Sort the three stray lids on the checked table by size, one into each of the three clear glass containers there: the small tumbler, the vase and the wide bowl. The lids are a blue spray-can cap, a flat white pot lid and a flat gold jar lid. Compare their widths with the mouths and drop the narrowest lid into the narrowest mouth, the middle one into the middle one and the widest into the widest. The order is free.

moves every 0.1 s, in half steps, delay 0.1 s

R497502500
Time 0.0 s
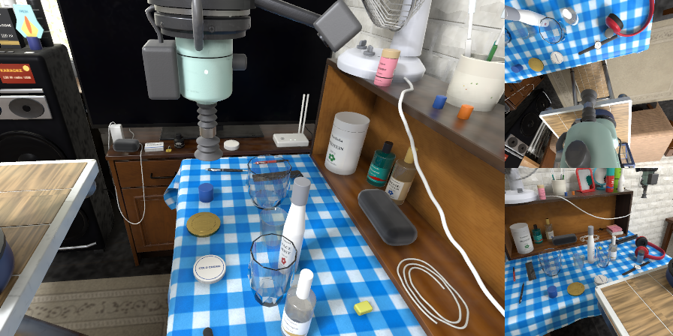C533 R496529305500600500517500401040e420425301

R497514508
R494532518
R492556533
R489578546
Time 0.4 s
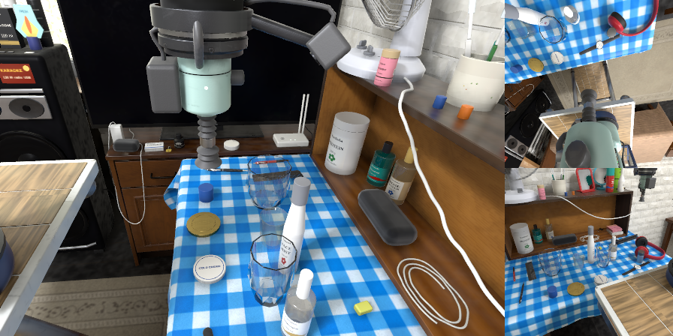C533 R495534308500600500516500401040e422426302

R489590554
R487592556
R486592557
R487592556
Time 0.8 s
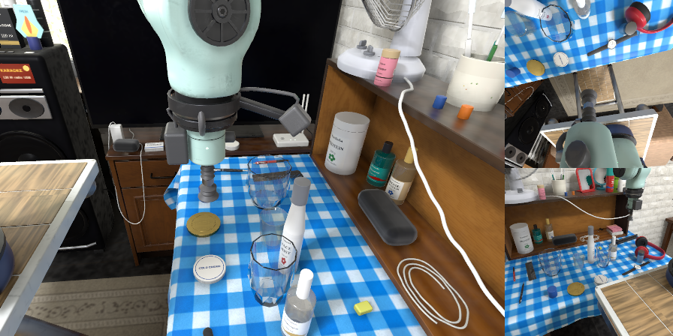C533 R493554320500600500516500401040e437428308

R487594556
R487594556
R487592556
R487592556
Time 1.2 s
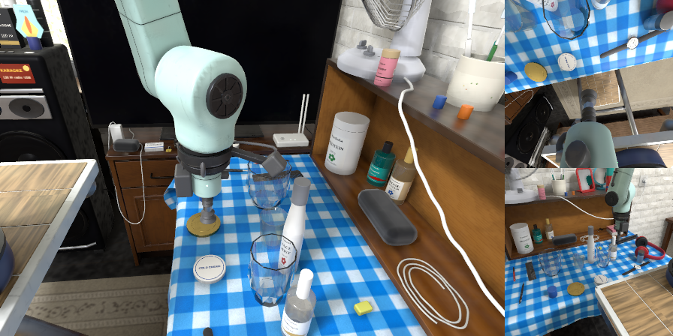C533 R490575333500600500516500401040e456437323

R489592554
R489594552
R489594546
R490592540
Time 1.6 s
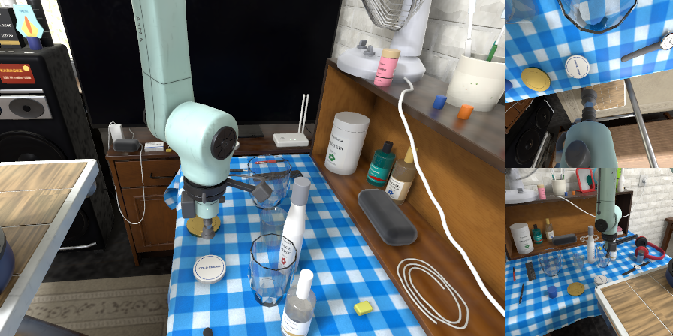C533 R488596345500600500516500401040e467453346

R492582531
R494566521
R496548511
R498534504
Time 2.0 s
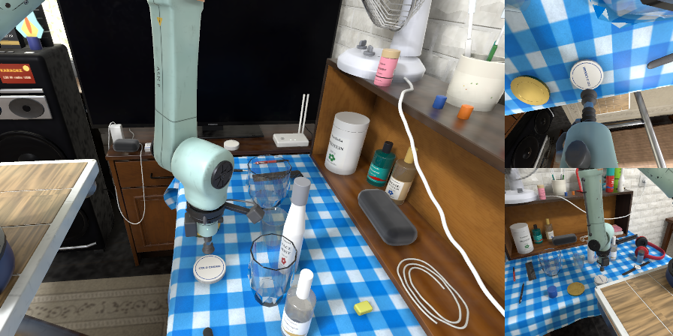C533 R487612351500600500516500401040e472470362

R498522501
R497512500
R499506498
hold
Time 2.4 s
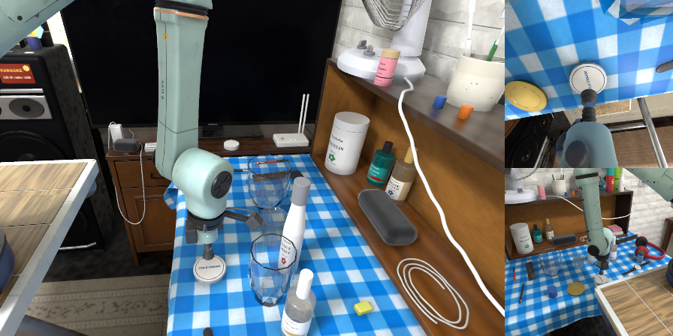C533 R487617352500600500516500401040e474476365

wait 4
R497502500
hold
hold
R499502498
R499514498
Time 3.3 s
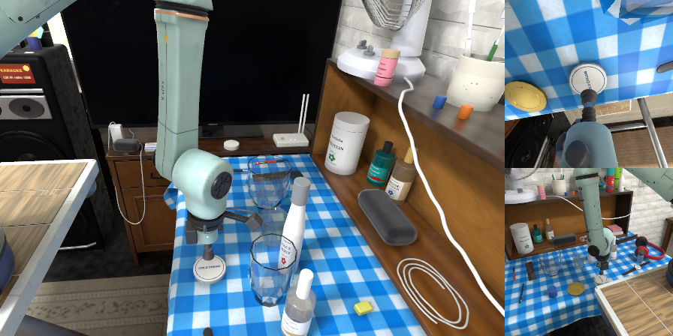C533 R487617352500600500516500401040e474476365

R500530500500500500460
R498538501
R498538501
R499530498
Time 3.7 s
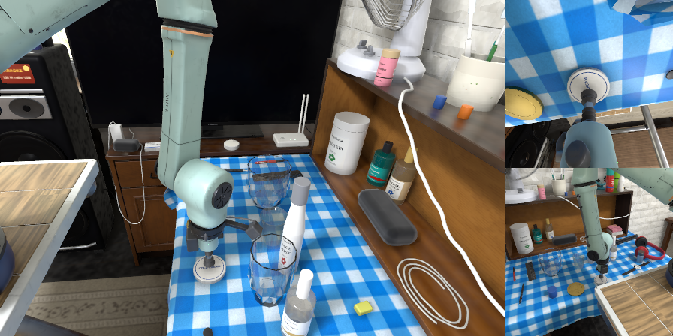C533 R487623352500600500516500401040e476482368

R499522498
hold
hold
hold
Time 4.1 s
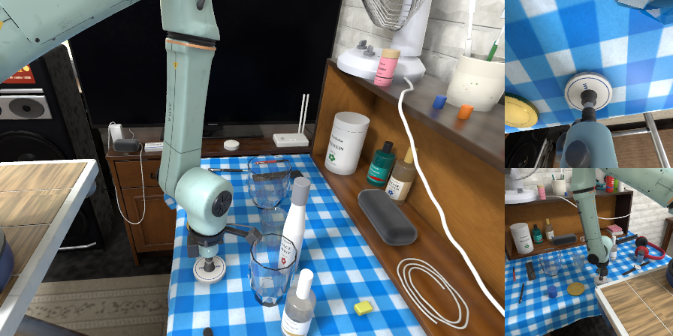C533 R487626352500600500516500401000e478486370

R499482498
R500456500
R502428499
R507406496
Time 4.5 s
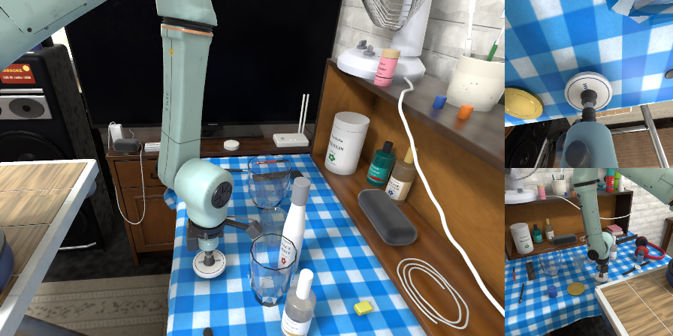C533 R487620352500600500516500401000e476481367

R515398493
R526402488
R546414479
R563430472
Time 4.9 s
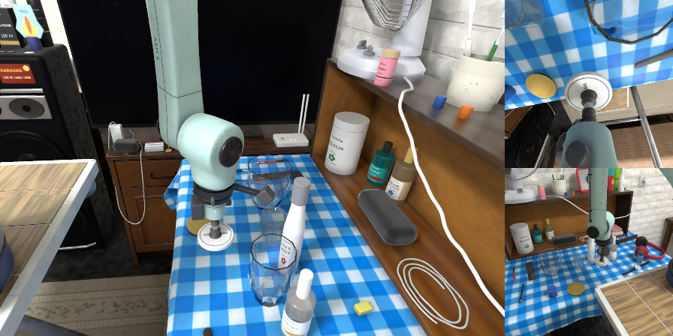C533 R492597350500600500516500401000e470460353

R578458468
R584484465
R570498469e535502446
R554502477
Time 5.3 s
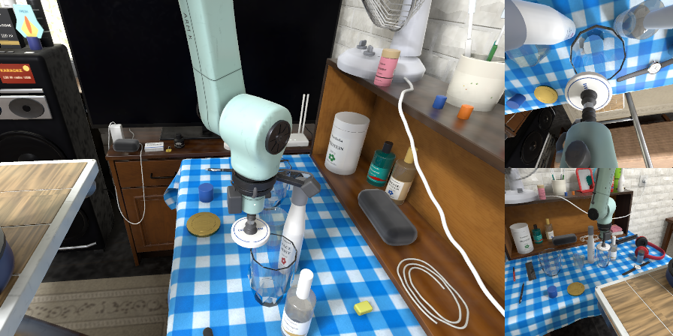C533 R509589342500600500516500401000e474453336

R538502483
R525500489
R513500494
R506502498
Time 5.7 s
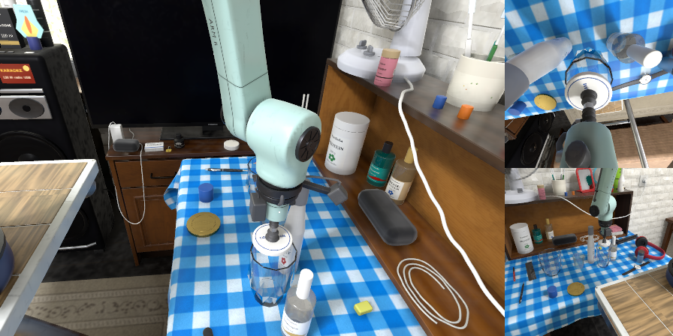C533 R517589339500600500517500401000e480454330

hold
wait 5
R498502501
hold
hold
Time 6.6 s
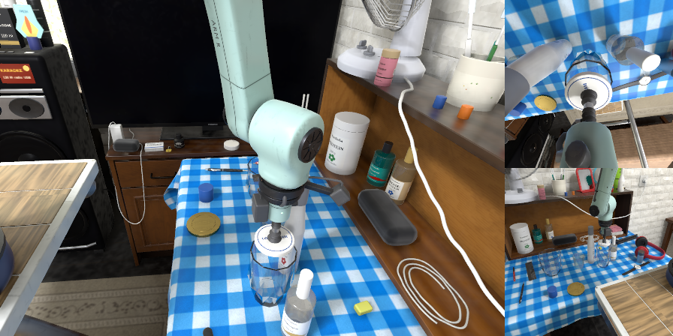C533 R518589339500600500516500401000e480455330

hold
R500516500
R500532500
R500542500
R498550501
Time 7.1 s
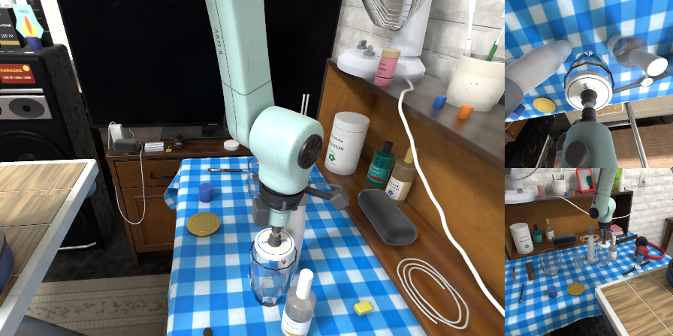C533 R518593339500600500516500401000e482457331

R497558500
R499560498
R500548500
R498532501500500500530
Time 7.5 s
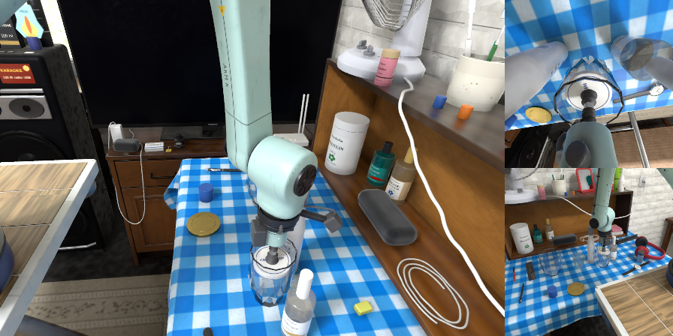C533 R518605339500600500516500401000e488467337

R497516500
hold
hold
hold
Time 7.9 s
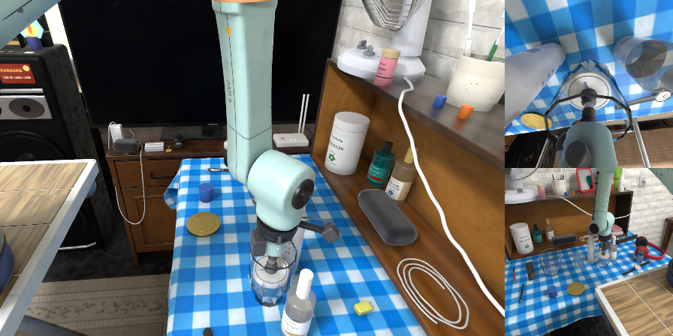C533 R518609339499600500516500401040e490471339

hold
hold
hold
R500480500
R498456501
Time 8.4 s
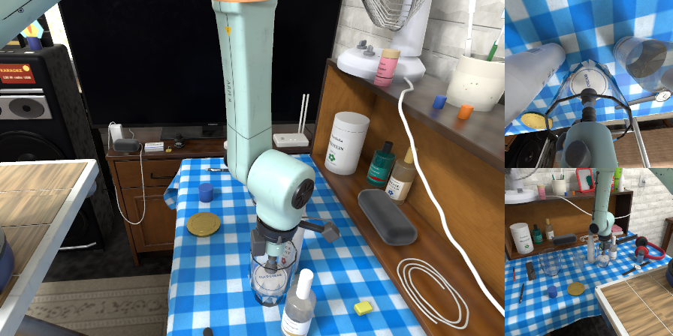C533 R518609339499600500516500401040e490471339

R493434504
R485424513
R466442540
R444470567
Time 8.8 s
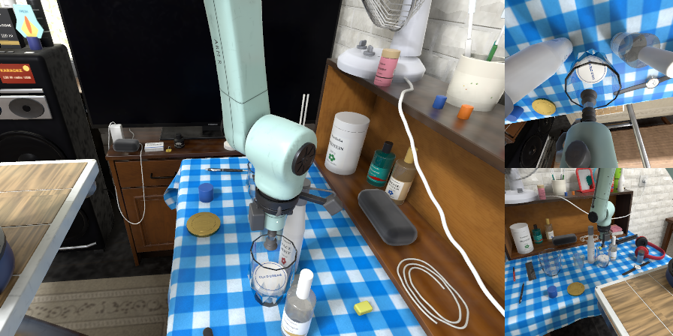C533 R516594342500600500516500401040e483459334

R435488577
R433496579
R433500579
R433502579
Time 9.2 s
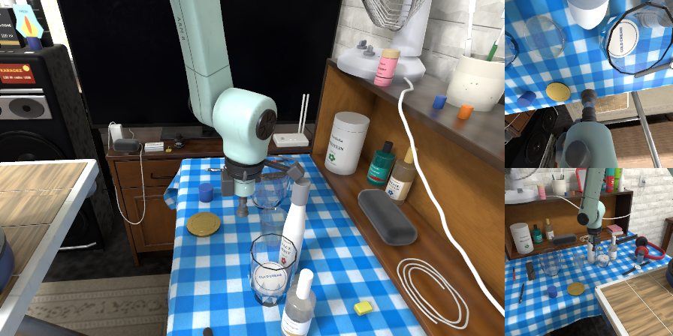C533 R501591359500600500516500401040e471455345

R433510576
R435520574
R441536569
R447554561
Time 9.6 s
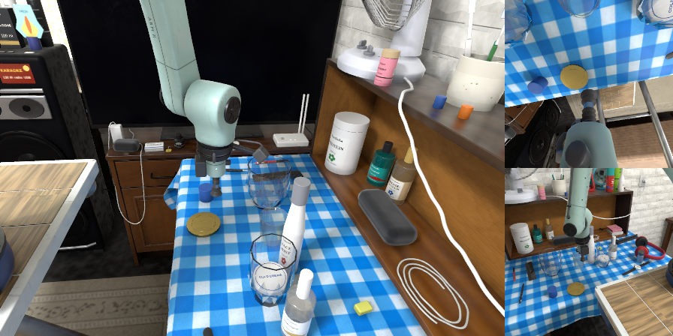C533 R487594376500600500516500401040e459457359

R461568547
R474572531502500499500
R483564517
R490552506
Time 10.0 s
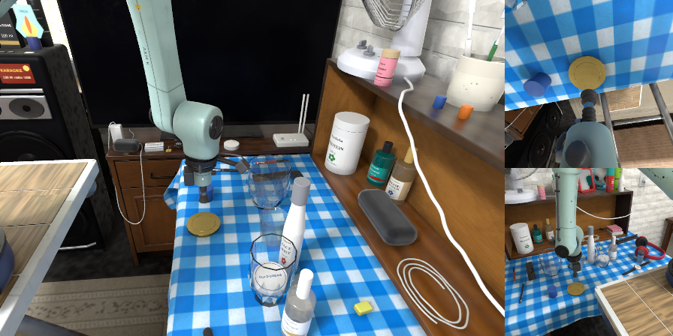C533 R479609385500600500516500401040e455469373

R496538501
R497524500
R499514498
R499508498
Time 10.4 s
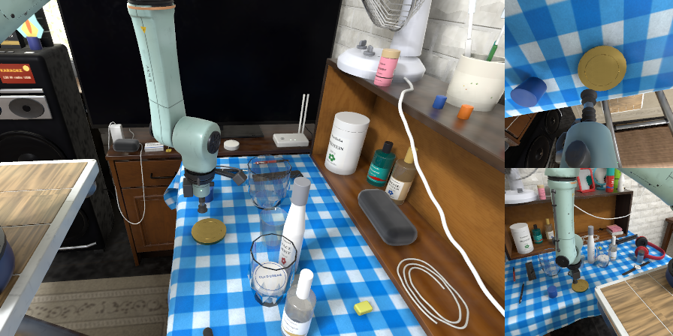C533 R478616386500600500516500401040e456477379

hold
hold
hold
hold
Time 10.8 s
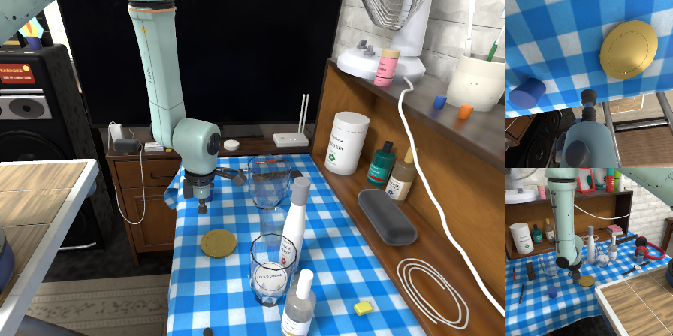C533 R478617386500600500516500401040e456478379

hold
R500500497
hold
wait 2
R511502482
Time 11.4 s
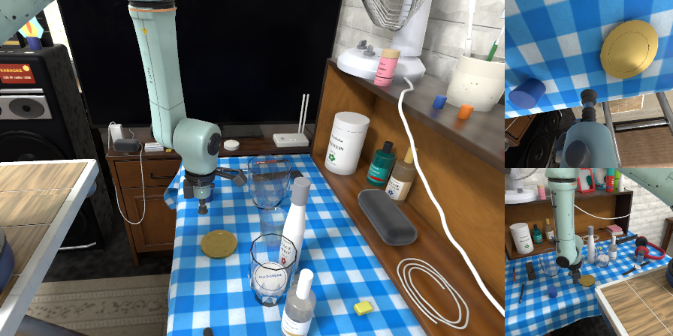C533 R479617386500600500516500401040e456477379

R524506464
R537512445
R545518433500500500460
R537532442
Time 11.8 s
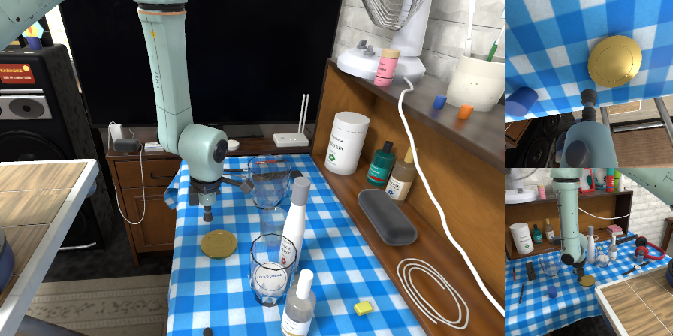C533 R484618379500600500516500401040e463478376

R523542462
R513538481
R505526493
R499514498
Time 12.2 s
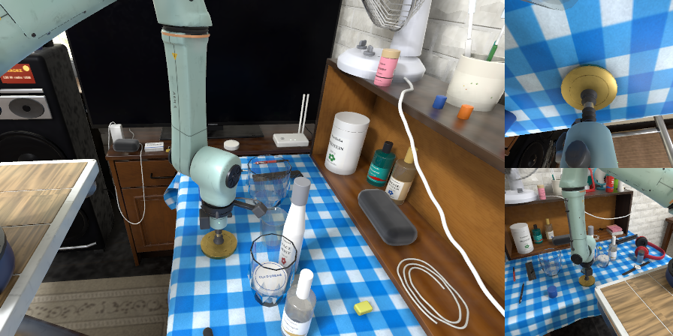C533 R490626370500600500516500401000e472485374

hold
hold
R499486498
R499462498
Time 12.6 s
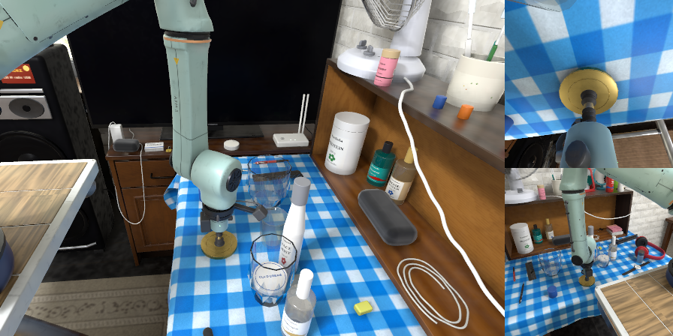C533 R490627370500600500516500401000e472486374

R501434504
R505416509
R510408518
R518410527e477418443
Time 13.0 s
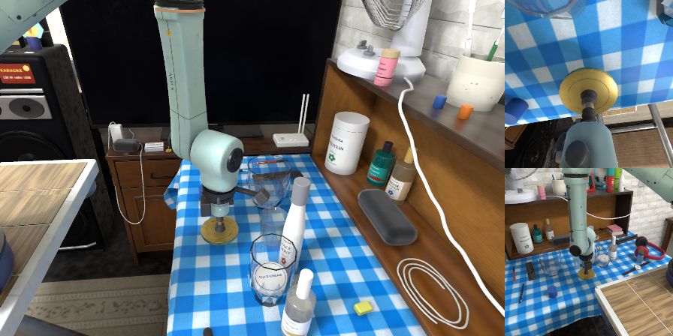C533 R491613371500600500516500401000e469474368

R528420542e487438448
R540434556e493460461
R546454569e503484479
R549472576e513504494
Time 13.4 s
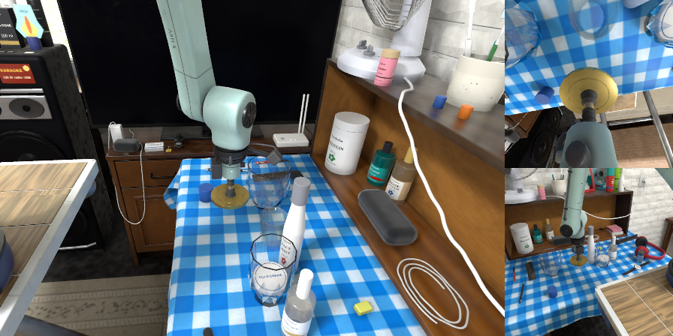C533 R497595380500600500516500401000e465461359

R555486579e521522506
R555496579e523532515
R551500575e523536517
R544502567e520536517
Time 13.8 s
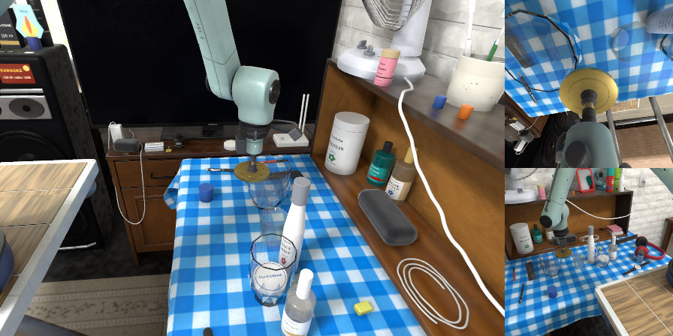C533 R509591397500600500516500401000e470466360

R536502554e516530513
R527502540
R519502528
R513500518
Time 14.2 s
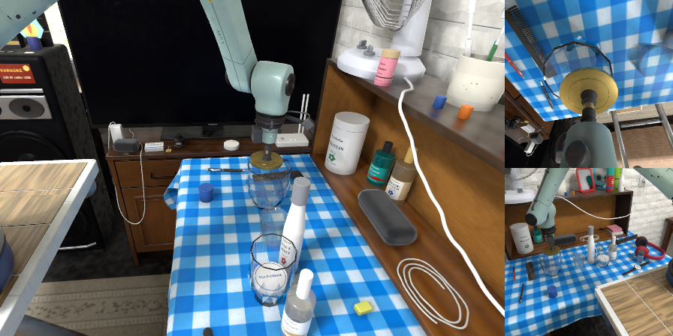C533 R518591410500600500516500401000e474473363

R506500510
R502502506
hold
hold
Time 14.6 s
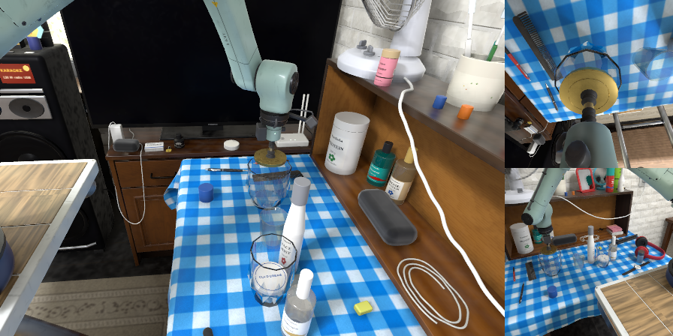C533 R520591413500600500516500401000e475476364

hold
R497514500
R497530500
R498544501
R499552498
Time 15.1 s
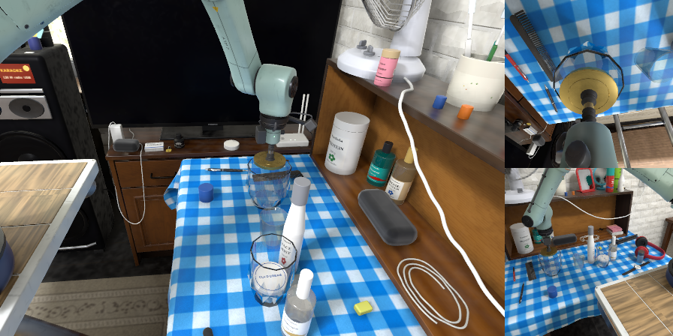C533 R520594413500600500516500401000e475478366

R499558498
R498562501
R498564501
R499560498
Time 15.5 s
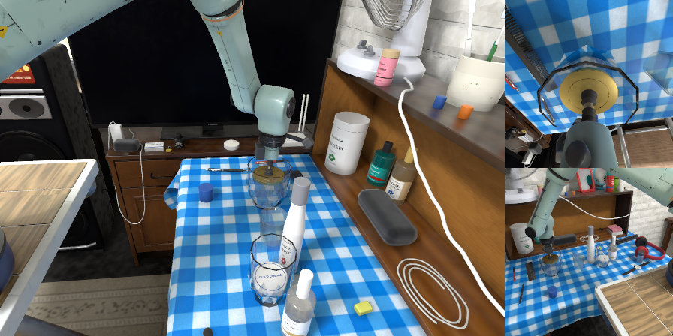C533 R520607413500600500516500401000e478486370

R499546498
R499530498500500500530
R499516498
hold
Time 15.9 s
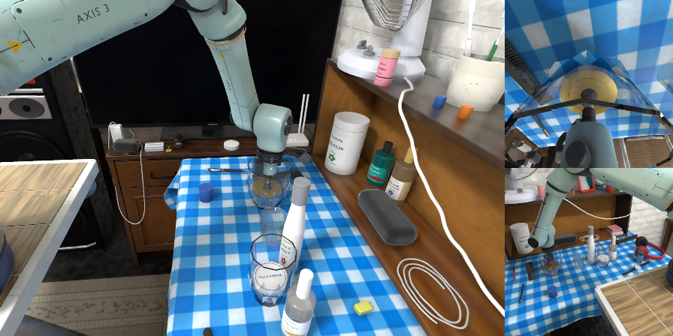C533 R520617413500600500516500401000e479494372

hold
hold
hold
R499478498
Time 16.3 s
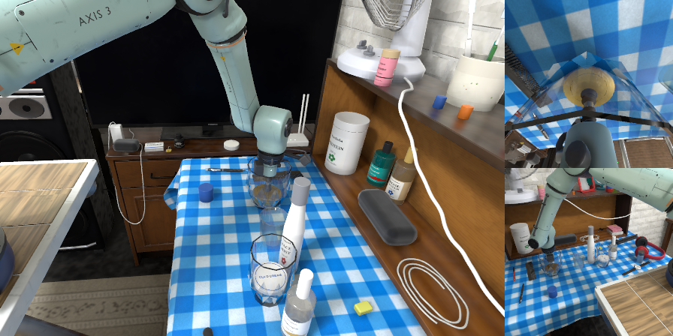C533 R520618413500600500516500401040e479495372

R499450498
R499422498
R494408500
R467414499
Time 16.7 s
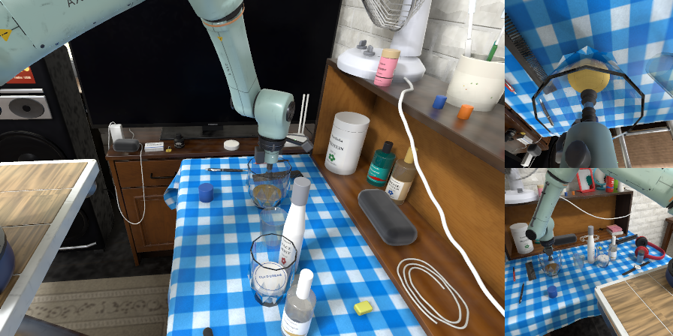C533 R520605413500600500516500401040e478487370

R439434500
R413462500
R397486499e440452507
R391500499e439462512
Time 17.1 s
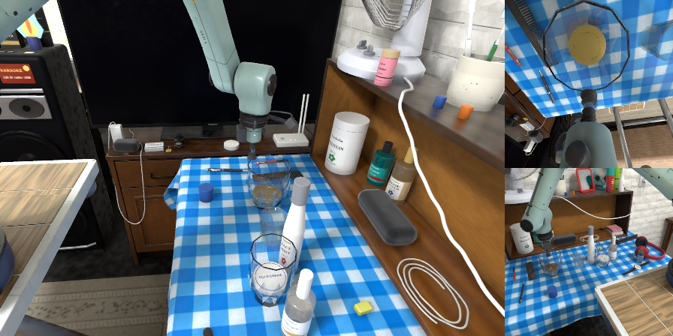C533 R505593413500600500516500401040e468472368

R392510500e439474518
R403530501e444492527
R418546499e455510533
R446554499e472522532
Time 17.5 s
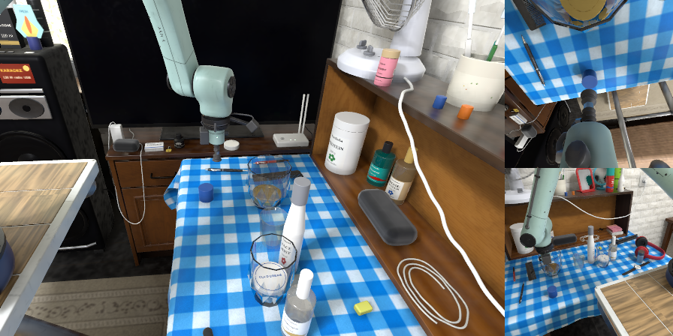C533 R483597413500600500516500401040e455468373

R470552499e487528527
R487542498e497522518
R493530498e501516510
R497516500e501506504
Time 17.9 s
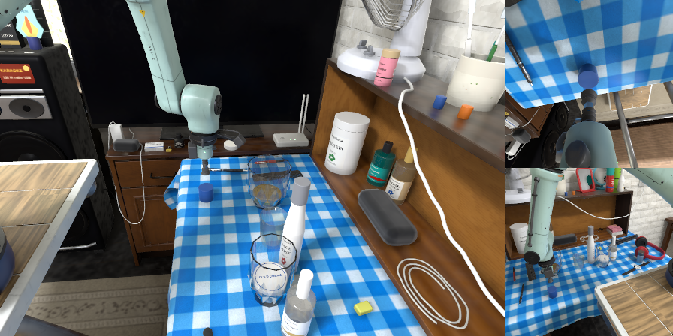C533 R477607413500600500516500401040e451474379

R499508498
R499504498
hold
hold
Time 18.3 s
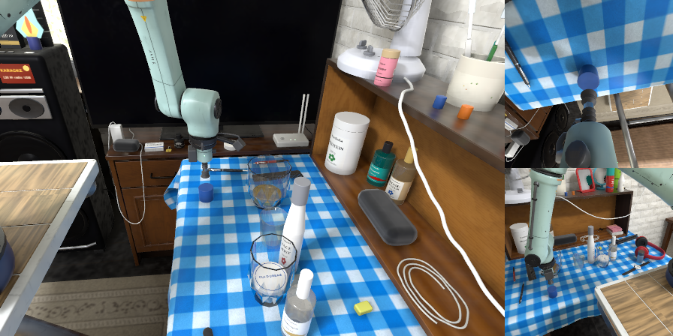C533 R477609413500600500516500401040e451476381

R499516498
R502532499500500500460
R500538500
R499540498
R499532498
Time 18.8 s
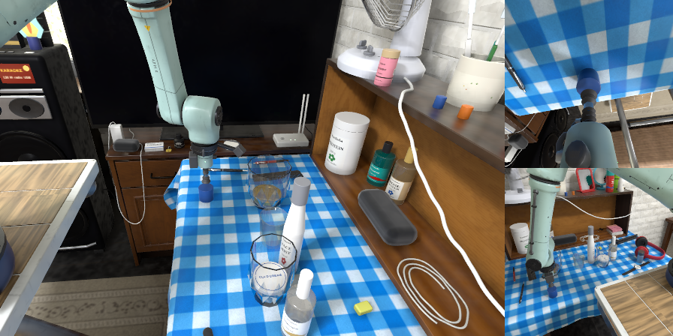C533 R477615413499600500516500401040e452481383

R499522498
R499512498
hold
hold
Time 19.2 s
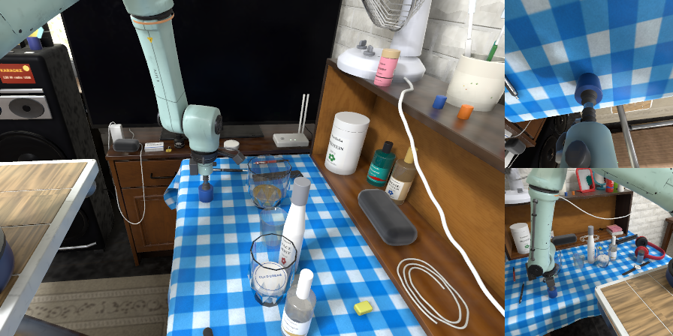C533 R477619413499600500516500401000e452485385

R499486498
R500462497
R508436493
R517420486
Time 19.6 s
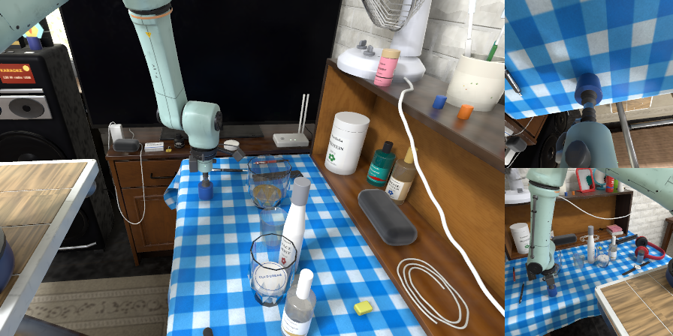C533 R477615413500600500516500401000e452481383

R532422470
R547432457
R559452446
R568470441e544470444
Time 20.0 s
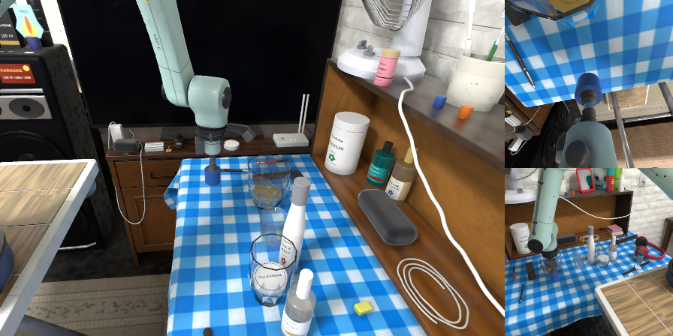C533 R484598407500600500516500401000e455468372

R573486437e549482447
R573494437e551490451
R573500435e549494453
R572502436e546496452
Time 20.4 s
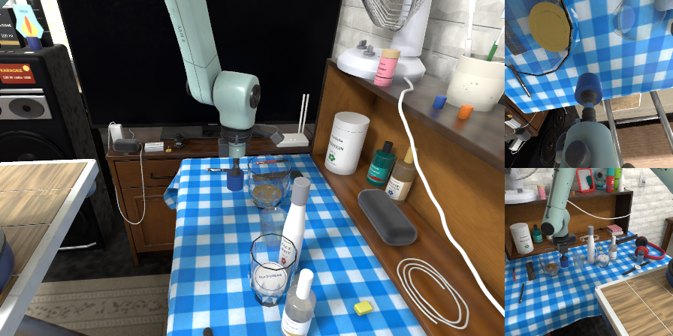C533 R500594394499600500516500401000e466464361

R567502443e542498456
R559500449e536500459
R546500458e527498467
R535502467e519498473
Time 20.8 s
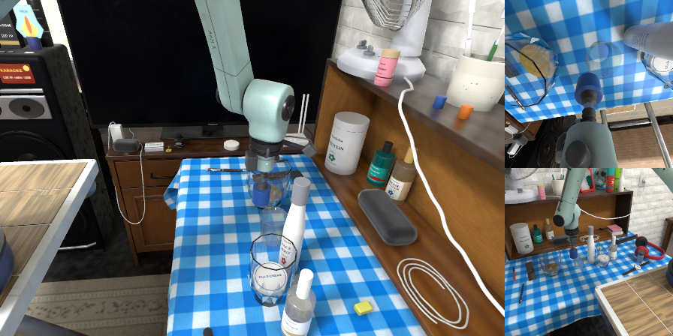C533 R515594381499600500516500401000e476465352

R524502479e513498481
R517500486e507496486
R509500492e502496490
R503502495
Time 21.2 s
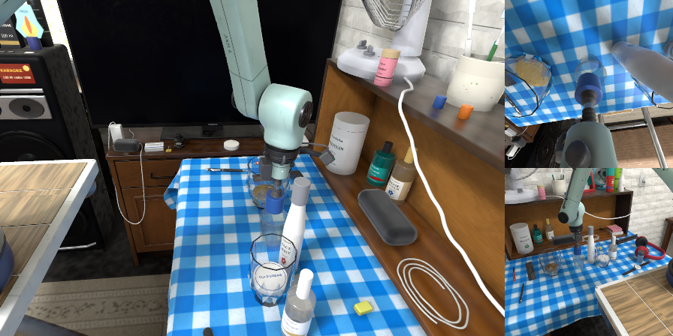C533 R522594375499600500516500401000e480465348

hold
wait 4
R498500501
hold
hold
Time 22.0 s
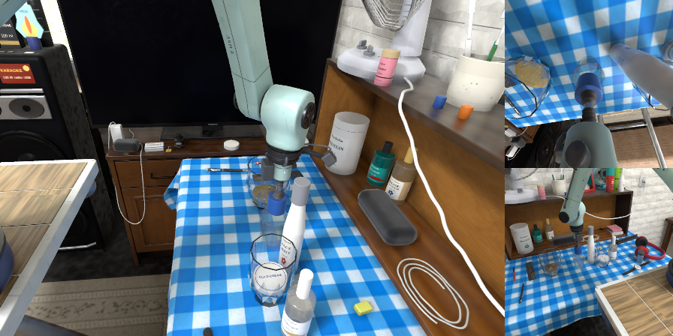C533 R522594375500600500516500401000e481466348

hold
R497518500
R496536498
R496550498
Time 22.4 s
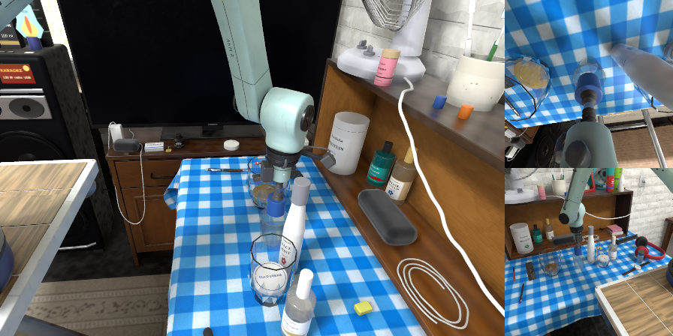C533 R522597375500600500516500401000e481466348

R497560500
R497568500
R500568500
R500556500
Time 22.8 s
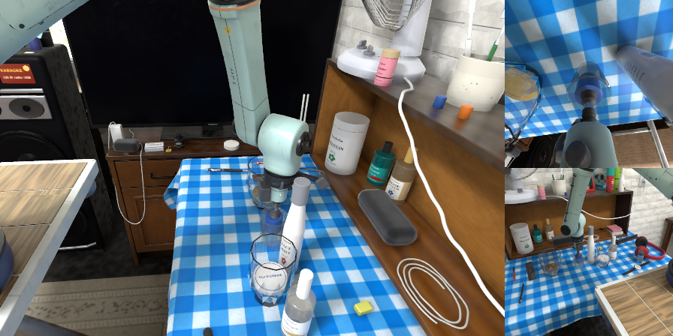C533 R522610375499600500516500401000e485476354

R497538500502500499530
R497518500
hold
hold
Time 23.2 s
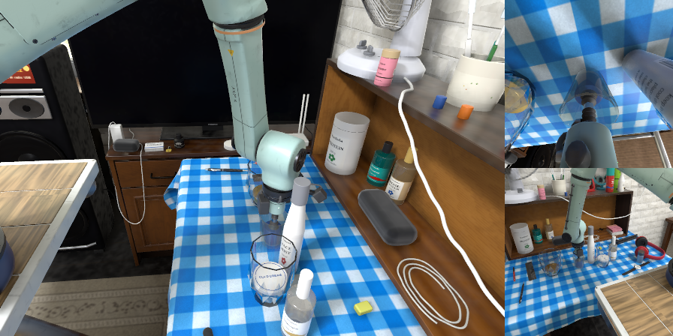C533 R522617375500600500516500401040e487483357

hold
hold
R499480498
R499456498
R497430500
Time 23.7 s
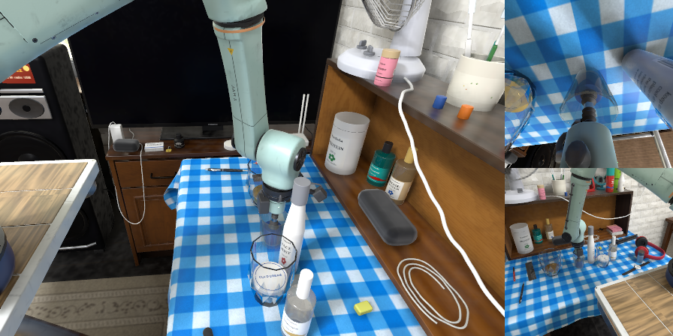C533 R522615375500600500516500401040e486481356

R495410497
R485404489
R470412478
R450440466
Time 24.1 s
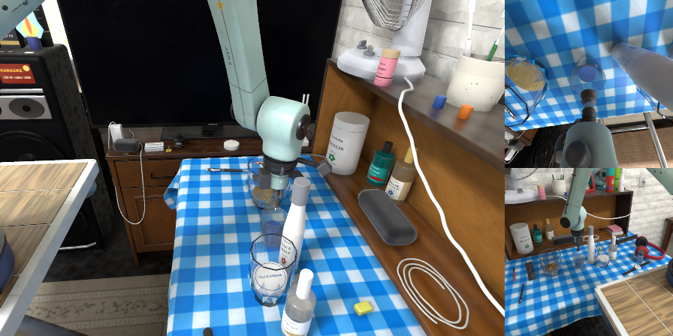C533 R521597374500600501516501401040e480466349

R438472458
R449490465
R468498478
R484502490
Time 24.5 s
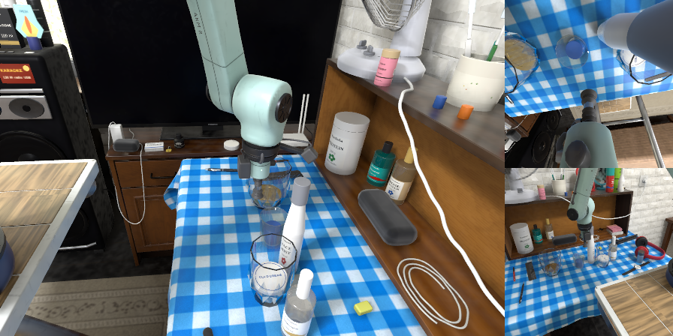C533 R510588366500600501516501401040e472456345

hold
hold
hold
R499500498
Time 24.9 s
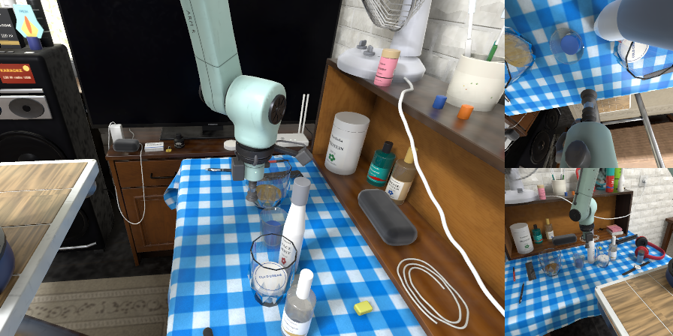C533 R508588365500600500516500401040e471455345

hold
hold
hold
hold
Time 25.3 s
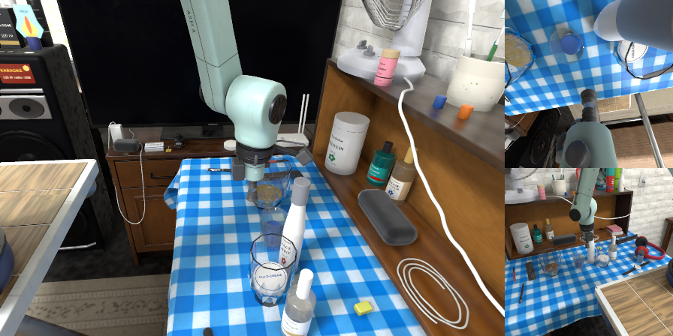C533 R508588365500600500516500401040e471455345

hold
hold
hold
hold
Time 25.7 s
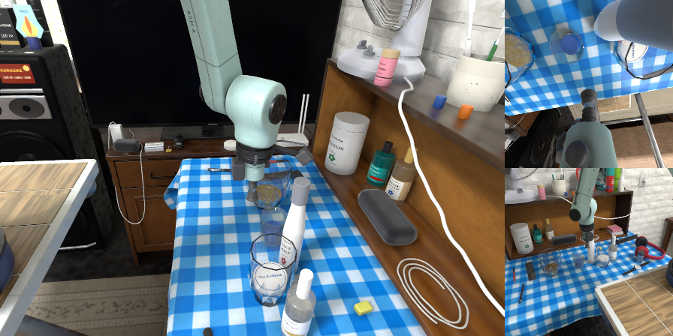C533 R508588365500600500516500401040e471455345

done
